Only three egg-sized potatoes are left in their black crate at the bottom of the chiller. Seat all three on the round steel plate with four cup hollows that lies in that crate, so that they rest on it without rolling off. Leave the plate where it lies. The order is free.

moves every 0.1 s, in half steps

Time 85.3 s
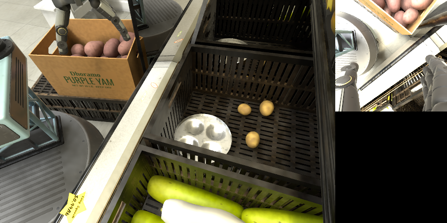C554 R442583380501600501590499543152t500408676i530590678m500590678r470590678e403429311

Rt500501500i500498500m500498500r500498500
Rt500492495i500499499m500499499r500499499
Rt500504501i500484505m500490503r500484505
Rt500507503i500484505m500488504r500484505
Rt500510504i500484504m500488503r500484504
Rt500507502i500489502r500484503
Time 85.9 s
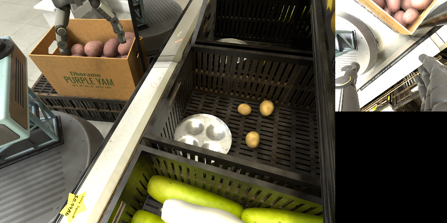C554 R442583380501600501590499543146t500410677i530576682m500580681r470576682e403429311

Rt500505501i500491501m500495500r500484502
Rt500505501i500493500m500495500r500484502
Rt500507501i500494500m500494500r500484501
Rt500507501i500494499m500494500r500484500
Rt500508501i500494500m500494500r500484500
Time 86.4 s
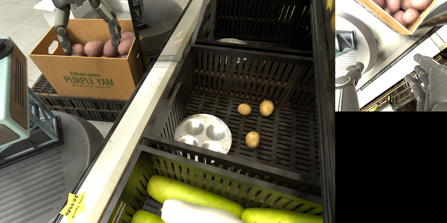C554 R442583380501600501590499543124t500421679i530562683m500569682r470549685e403429311

Rt500508501i500494500m500495500r500484499
Rt500508500i500495499m500495499r500484498
Rt500506500i500497499r500488498
R512496496501504498500t500507500i500497499m500496499r500488498
R532492493502512497500t500508500i500496499m500496499r500488497
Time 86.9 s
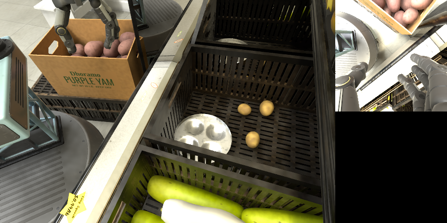C554 R442583380501600501591499542107t500431680i530554682m500561681r470527683e403429311

R554488488503520495500t500509500m500496499r500488497
R571486485504526493500t500508499i500496499m500496499r500488496
R582486483507530490500t500508499i500496499m500496499r500489496
R588488480507534490500t500507499m500496499r500489496
R591488480508536491500t500508498i500497499m500496499r500489495
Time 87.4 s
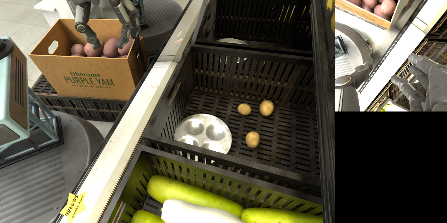C554 R461580376508600504598492519088t500443679i530548681m500554679r470509677e404429309

R591492480510536490500t500507498i500497499m500496499r500489495
R591496480510536490500t500507498i500497499r500489495
R593500481510534490500t500505498i500497498r500490494
R593504481511534491500i500497499r500490494
R589508483512534489500i500498499r500490494
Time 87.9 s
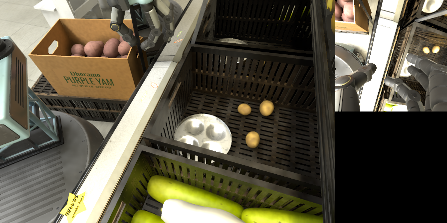C554 R486579370517598509598484486075t500453676i530544679m500551678r470493669e411432308

R587514482512536489500r500490494
R586518484512534489500r500492494
R585522485514534490500r500495495
R585528485514534490500r500497496
R585536485514534490500r500497496
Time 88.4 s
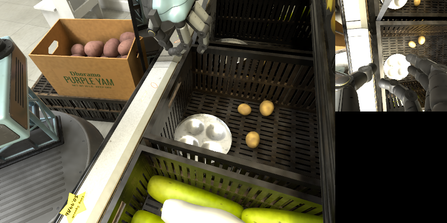C554 R509584366528595514587481454074t500453676i530543678m500551678r470482661e421437310

R583542489516534491500r500498496
R581550487517532490500r500498496
R582556490517532490500r500498496
R579564491517532490500r500498496
R578572492518532491500r500498496
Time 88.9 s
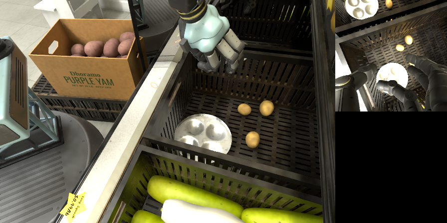C554 R531598363539590517568484428074t500453676i530543678m500551678r470478654e435448317

R574578495518530491500r500498496
R568584496517528490500r500499496
R560586500514524490500r500499496
R558588501514520490500r500499496
R549584502513516492500r500499496
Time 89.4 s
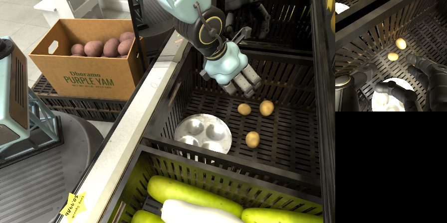C554 R549619361550585520548492413074t500453676i530543678m500551678r470476648e452466325

R538576504509512494500r500499496
R527564506505510496500r500499496
R520554506504506498500r500499496
R510536507r500499496
R505516503r500499496
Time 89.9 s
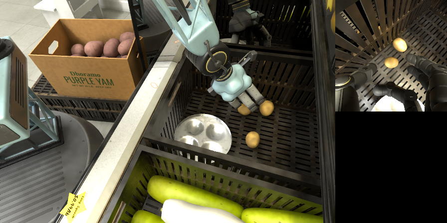C554 R557635362553582520541496409074t500453676i530543678m500551678r470474641e461480329

R501502503499500497500r500499496
Rr500499496
Rr500500496
Rr500500496
Rr500500496
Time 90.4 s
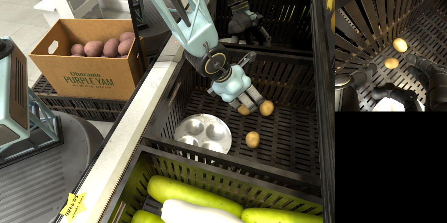C554 R557635363554582520541495409074t500453676i530543678m500551678r470474634e461481330

R500504500r500500496
R504520501r500500496
R509538504r500500496e515532517
R514548505500502500500r500500496e518542520
R515548506r500500496e519544515
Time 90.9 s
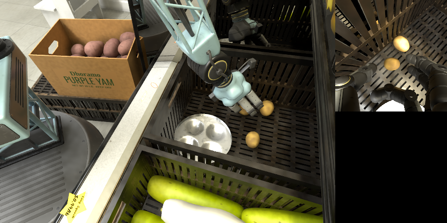C554 R559643363554582519540495409074t500453676i530543678m500551678r470474628e464486332

R512544503r500500496e517540511
R511536505r500500496
R509528504501500498500r500500496
R506524502r500501497
R503512499r500501497
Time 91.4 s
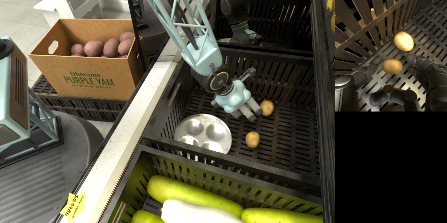C554 R562652364554582520540496409074t500453676i530543678m500551678r470474622e467495334

Rr500501497
hold
hold
R500504500
R500506500
R500506500
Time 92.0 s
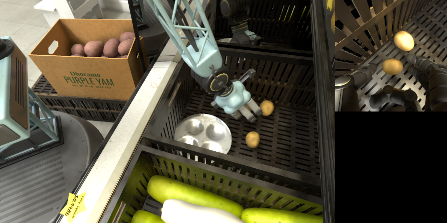C554 R562653364554582520540496409074t500453676i530543678m500551678r470475619e468496334

hold
hold
hold
R500510500
R501520498499502502500
R500518500
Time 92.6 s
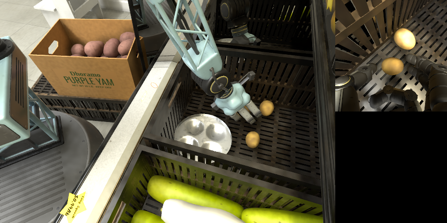C554 R562656364554582519540495408074t500453676i530543678m500551678r470475619e469498335

R500504500500500500500
hold
hold
Rt500512500i500491500m500490500
Rt500509502i500494501m500491500
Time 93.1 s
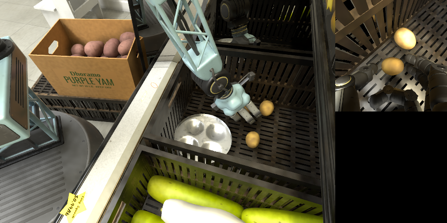C554 R562656364554582519540495408070t500455676i530541678m500549678r470475619e469499335

Rt500509502i500494501m500491500
Rt500510502i500494501m500492500
Rt500511500i500493500m500492500
Rt500512500i500492500m500492500
Rt500513499i500492500m500492500
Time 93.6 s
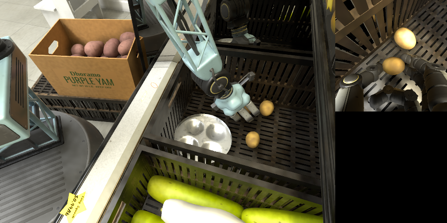C554 R562656364554582519540495408043t500470678i530531680m500536679r470475619e469499335

Rt500513499i500492500m500492500
R500500500t500514497i500491498m500491499
Ri500490498
Rt500513497
hold
R498498499
R490482493501502503500
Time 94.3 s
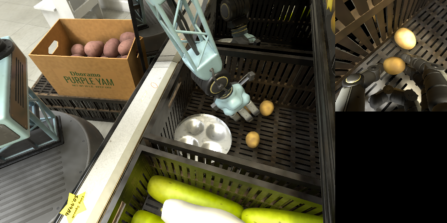C554 R562656364554582519540496408041t500472679i530531680m500537679r470475619e469499335

R477464487500504507500
R460452477499508516500
R444456469496512524500
R433460457494514530500
R424466451494516534500
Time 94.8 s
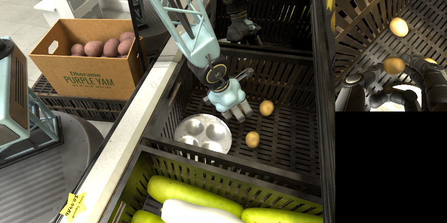C554 R550646357542590514533499405041t500472679i530531680m500537679r470475619e464485330

R421474449495520535500
R421482453492520536500e484464477
R422488452491520535500
R422492452489520534500
R421498453489520534500
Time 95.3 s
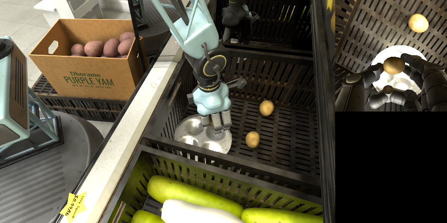C554 R529642344515599503515500401041t500472679i530531680m500537679r470475619e459476325

R424502455487520533500
R433506459487516530500
R440510467489514524500
R450518473492512519500
R462520481493508514500
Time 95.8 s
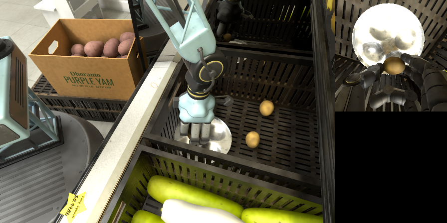C554 R512644334492599493501493400041t500472679i530531680m500537679r470475619e459476327

R478514490494504508500
hold
hold
hold
R501512496499498502500
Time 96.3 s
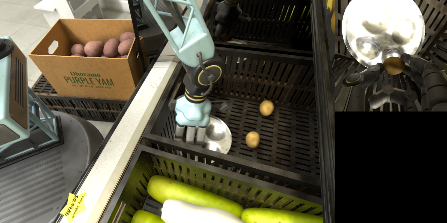C554 R509646333489599491500491400041t500472679i530531680m500537679r470475619e460478328

R500522493498496503500
R500528493
R501524496
R499520497500498500500
R501516498
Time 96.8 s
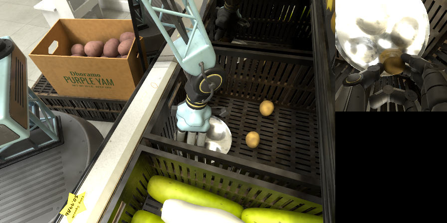C554 R509653331487599490502490401041t500472679i530531680m500537679r470475619e463483329

R500508500
R500502500
hold
hold
Rt500491499i500508500m500510500
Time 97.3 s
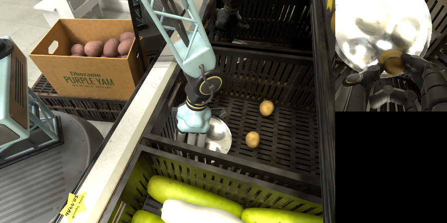C554 R509654331487599490502490401042t500472679i530531680m500537679r470475619e463484329

Rt500489499m500511501
Ri500508500m500512501
Rt500488499i500508499m500508499
Rt500489499i500504499m500502499
Rt500494499i500501499m500500499
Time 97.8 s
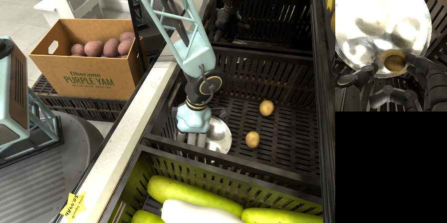C554 R509654331487599490502490401070t500456678i530542680m500549679r470475619e463484329

Rt500499499i500499499m500499499
Rt500502499i500499499
Rt500502499
Rt500501499
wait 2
R512480501501498498500
R525460502503494495500
R546450507508486491500
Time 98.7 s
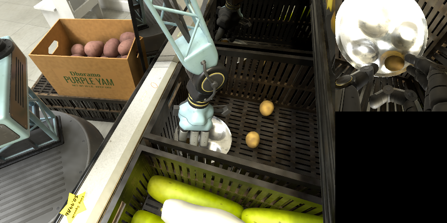C554 R511651331488599490503490401068t500457676i530540679m500548678r470475619e462481328

R561454510511480488500e493476457
R575458515513476485500
R579464520513474480500
R579474522513472477500
R580478525513472477500
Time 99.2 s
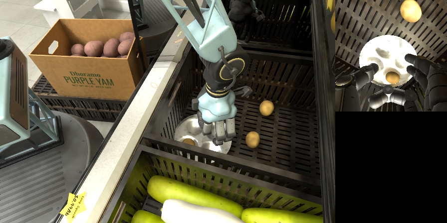C554 R531640336505600500525499403068t500457676i530540679m500548678r470475619e461477318

R579484530513472477500
R579490530512474475500
R577494533511474473500
R576498537510474475500
R577500540508472474500
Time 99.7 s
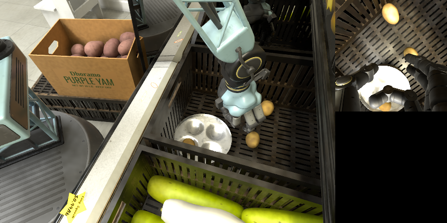C554 R552637345524596512548499412068t500457676i530540679m500548678r470475619e465482310

R574504541509472472500
R573506542507476471500
R570508543506478473500
R562510544505478475500
R554514534506482477500
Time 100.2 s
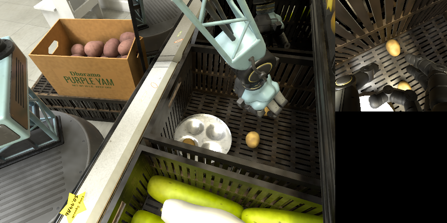C554 R571638355540588524566490425068t500457676i530540679m500548678r470475619e471492305

R546518531504486481500
R536518525503490485500
R518512517
R505506506
R499502502501500498500
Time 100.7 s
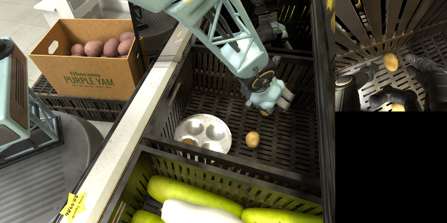C554 R579641361547583529570485430068t500457676i530540679m500548678r470475619e474500305

hold
R500500500
R505514503500498500500
R508530506
R509538504499498497500
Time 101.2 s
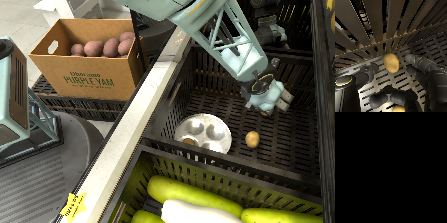C554 R579643361547583530571485431068t500457676i530540679m500548678r470475619e475504304

R510536507
R510534507
R508532506
R506524502
R504518501
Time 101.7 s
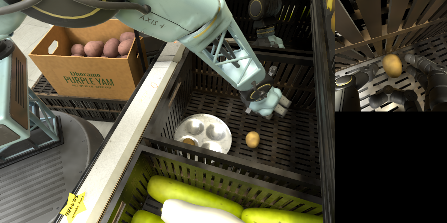C554 R582652363548583530571484431068t500457676i530540679m500548678r470475619e478512306

R503510502
hold
hold
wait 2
Rt500512500i500491500m500490500
Rt500509502i500494501m500491500
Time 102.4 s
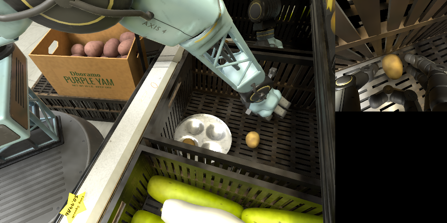C554 R583654363548583530571484431067t500457676i530540679m500548678r470475619e478513307

Rt500509502i500494501m500491500
Rt500509501i500494501m500492500
Rt500511500i500493500m500492500
Rt500512500i500492500m500492500
Rt500512499i500492499m500491499
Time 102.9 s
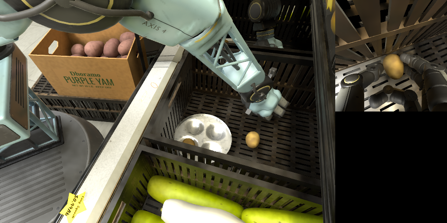C554 R583654363548583530571484431044t500471678i530529680m500538679r470475619e478513307

Rt500514498i500492499
Rt500514497i500491498
hold
Rm500489498
hold
R497498498
R488484492502502504500
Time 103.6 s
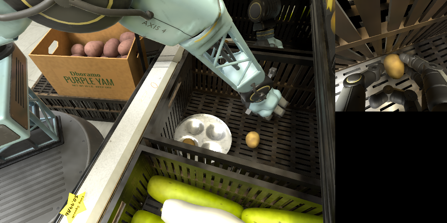C554 R582654363548583530571484431042t500473679i530527680m500539680r470475619e478513307

R474470485502504508500
R456460480500508514500
R435462478500512522500
R422468476501518527500e477436491
R413474475499520530500e476440496
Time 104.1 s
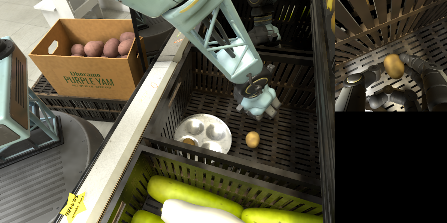C554 R569646358538588527566495425042t500473679i530527680m500539680r470475619e474499304

R411480478496520534500
R411482481494522534500
R412488484492522533500
R412492486490522532500
R414494485490522532500
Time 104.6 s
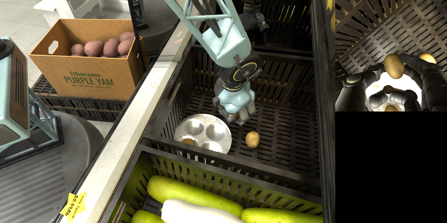C554 R546643352516597517549507413042t500473679i530527680m500539680r470475619e468486308

R416494489490520532500
R417498490489520531500
R422502493487520530500e493492532
R431504494485518526500e496498531
R438508494487514523500e497502529
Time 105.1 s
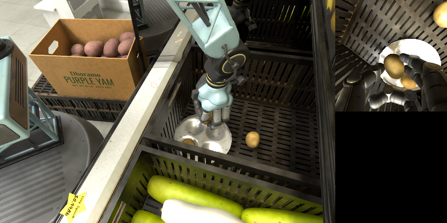C554 R526643350495600508532509406042t500473679i530527680m500539680r470475619e465482316

R449512497490512518500e499506526
R462516499492508512500e503510521
R478512500496504507500
hold
R500498500499500502500
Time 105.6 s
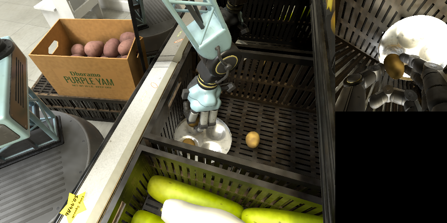C554 R516646349484599502523506403042t500473679i530527680m500539680r470475619e465484319

hold
hold
R498510499
R497520501
R497526501
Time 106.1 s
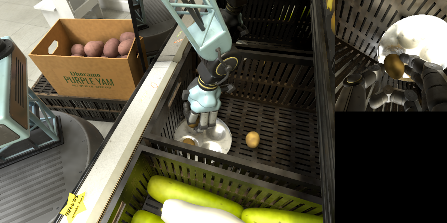C554 R516648349484599501524505403042t500473679i530527680m500539680r470475619e466485320

R500522500
R501518498
R500512500
R500508500
hold
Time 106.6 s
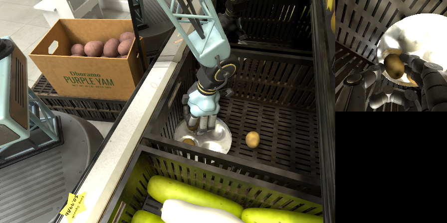C554 R516652349484599501524505403042t500473679i530527680m500539680r470475619e467489321

hold
hold
Rt500489499i500507500m500510500
Rt500491499m500511501
Rt500492498m500512501
Rt500491498i500506499m500506499
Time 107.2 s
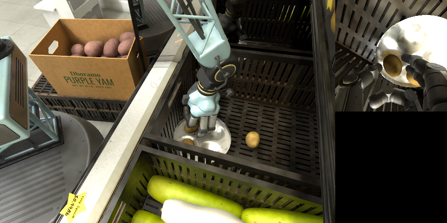C554 R516652349484599501524505403060t500466678i530533680m500549680r470475619e467489321

Rt500490498m500501498
Ri500502499
Rt500496499m500498499
Ri500500499
hold
hold
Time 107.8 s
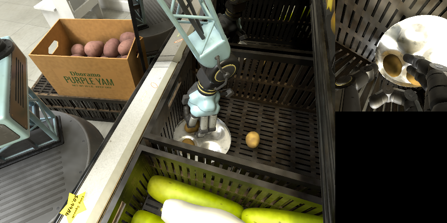C554 R516652349484599501524505403069t500457676i530536678m500548678r470475619e467489321

R509478497502498497500
R522458493504498491500
R542448485505496482500
R558454479506494473500
R568464471508494467500
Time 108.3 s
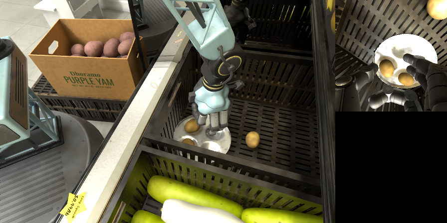C554 R526642346499600505528505404068t500457676i530536678m500548678r470475619e464481317

R570474468508494464500
R571484466507494461500
R572490465507492461500
R571496463507492461500
R566502463506494463500
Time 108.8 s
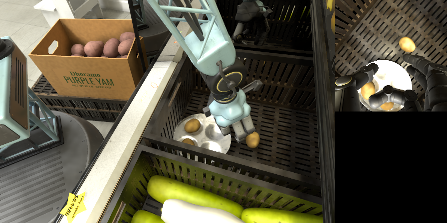C554 R546639337531594512535501406068t500457676i530536678m500548678r470475619e462477309

R559508467505494465500
R554512471504496469500
R545516477502496475500
R535518485502496482500
R520514492501498488500
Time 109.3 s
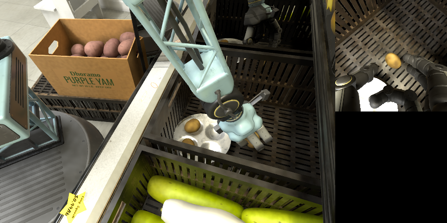C554 R558642331549585516539495408068t500457676i530536678m500548678r470475619e466483304

hold
hold
hold
R504514501
R509530501
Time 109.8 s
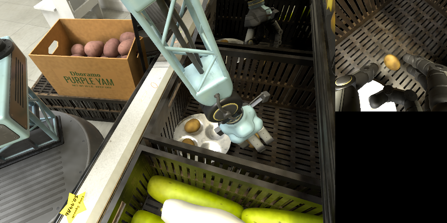C554 R559644331551585516538494408068t500457676i530536678m500548678r470475619e467485305

R511540502
R512538503
R512534503501502498500
R508530503
R506522502
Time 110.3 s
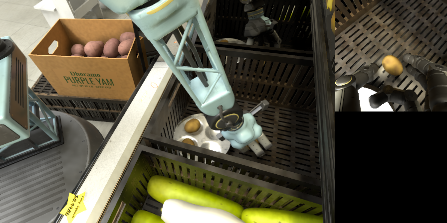C554 R562654332551584516538495407068t500457676i530536678m500548678r470475619e471494306

R506518502
hold
R500504500
hold
R500500500
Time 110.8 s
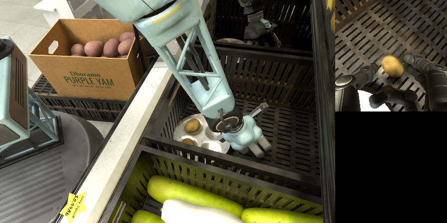C554 R562656332551584516538495407068t500457676i530536678m500548678r470475619e472496306

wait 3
R499498502
hold
R500498500
hold
hold
Rt500511501i500495502m500491500
Rt500510502
Rt500510501m500491500
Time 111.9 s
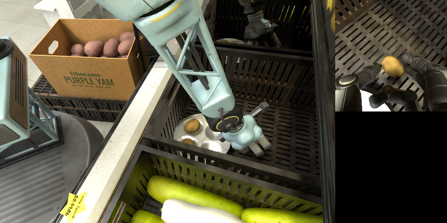C554 R562655332551584516538495407053t500464677i530533680m500541678r470475619e472496306

Rt500511500i500493500m500492500
Rt500512500i500493500m500492500
Rt500512500i500493500m500492500
Rt500513499i500493500m500491500
Rt500515497i500492499m500490499
Ri500491499
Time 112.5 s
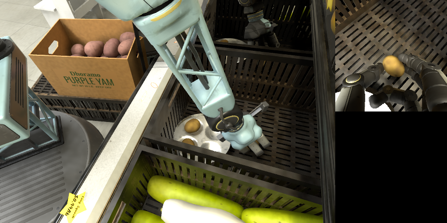C554 R562655332551584516538495408045t500473679i530524680m500541680r470475619e472496306

Rt500513497m500488498
Ri500493499
hold
R498498499
R491484499501504503500
R482468498501508506500
R471456497503516507500
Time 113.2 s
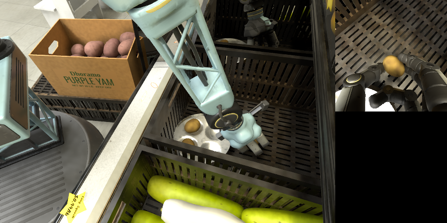C554 R561653332551585515536495407045t500473679i530524681m500541680r470475619e471492307

R462460496503524509500
R456466497502530511500
R453474495502532511500
R450480495502534511500
R451484493502536511500
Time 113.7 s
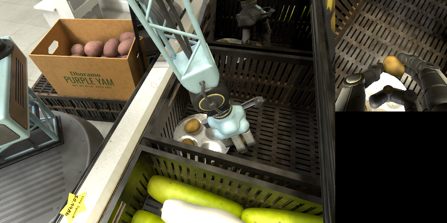C554 R549644330545589506510501401045t500473679i530524681m500541680r470475619e463481319

R452488496502538511500
R451492493502538508500
R450496495500538507500
R452498496500536507500
R456500497500536507500
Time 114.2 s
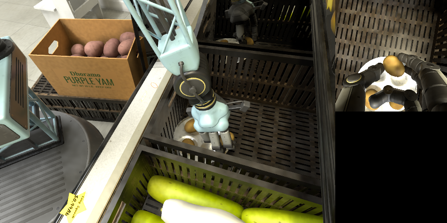C554 R536643329539592494477503403045t500473679i530524681m500541680r470475619e456476337

R458504494498534506500
R462508496498530503500
R468510497498526503500
R476514496499520502500
R482518498499516502500
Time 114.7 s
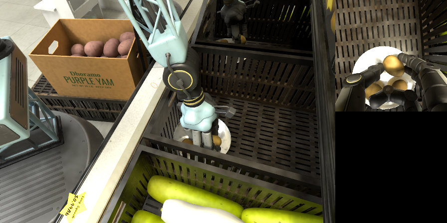C554 R527645328533593485453502412045t500473679i530524681m500541680r470475619e451478352

R491512496
hold
R499498497
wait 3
R500500500
hold
R498500499
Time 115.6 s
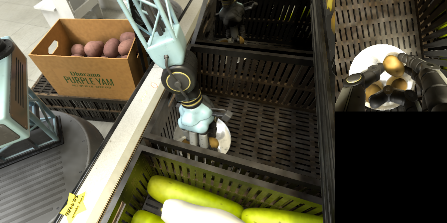C554 R526647327532593483449502414045t500473679i530524681m500541680r470475619e451480354

R498500499
hold
hold
R501510498500504500500
R504520498
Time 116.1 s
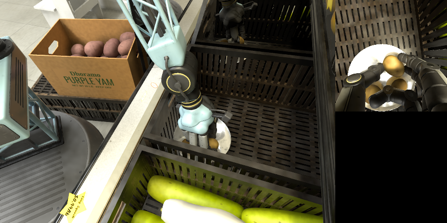C554 R526647327531593483449502414045t500473679i530524681m500541680r470475619e451481355

R504526498500504500500
R505520496
R503516499501502498500
R501514498
hold
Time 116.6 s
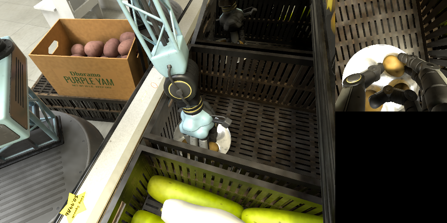C554 R527653326531593483446502416045t500473679i530524681m500541680r470475619e454486355

R500502500
hold
hold
Rt500491499i500507500m500508500
Rm500510500
Rt500492498m500511501
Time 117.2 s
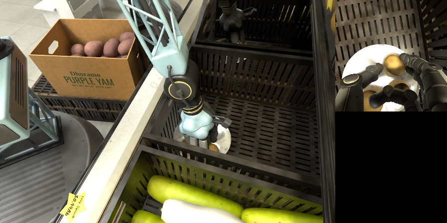C554 R527653326532593483447502416058t500467678i530529681m500548680r470475619e454486355

R498500499t500491499i500505499m500505500
Rt500492498i500505498m500500498
Rt500496499i500505499m500499499
Rt500499499i500502499m500498499
Rt500501499i500501499m500499499
hold
Ri500500499
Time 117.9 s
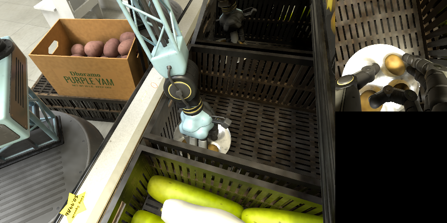C554 R527653326531593483447502416064t500461676i530534678m500548678r470475619e454486354

hold
hold
R496478502
R491454506502498501500
R487430508503496499500
R488420507502494497500
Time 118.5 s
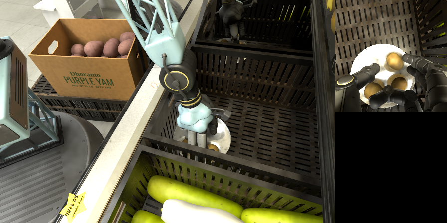C554 R525643327532593484448504415064t500461676i530534678m500548678r470475619e450479353

R487408508504490493500
R486402510506486492500
R486396507507484490500
R488396511508480488500
R490400508507478486500
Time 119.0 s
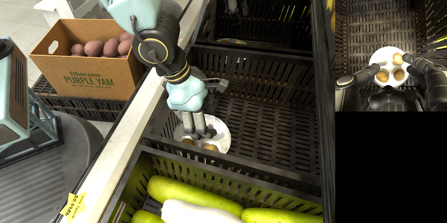C554 R522619330541591493460512409065t500461676i530534678m500548678r470475619e437455339

R490406508507478486500
R490414508507482486500e449438422
R493424507506484487500
R494438508505484489500
R496452502504488491500
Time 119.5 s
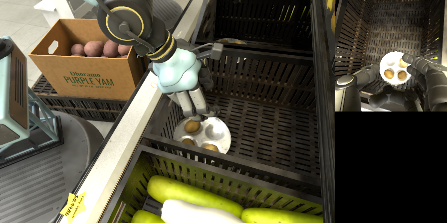C554 R520596332553584506479521404065t500461676i530534678m500548678r470475619e424440320

R499472502
R499492502501498498500
hold
hold
hold
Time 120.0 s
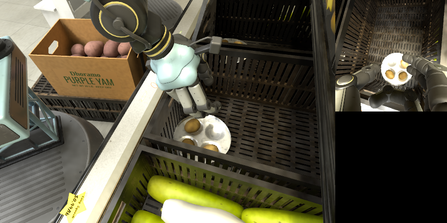C554 R520594333554584508481521404065t500461676i530534678m500548678r470475619e421438317

hold
hold
hold
hold
hold
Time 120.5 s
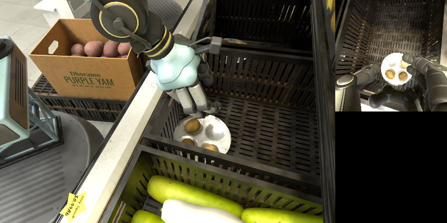C554 R520594332554584508481522404065t500461676i530534678m500548678r470475619e422438317

done
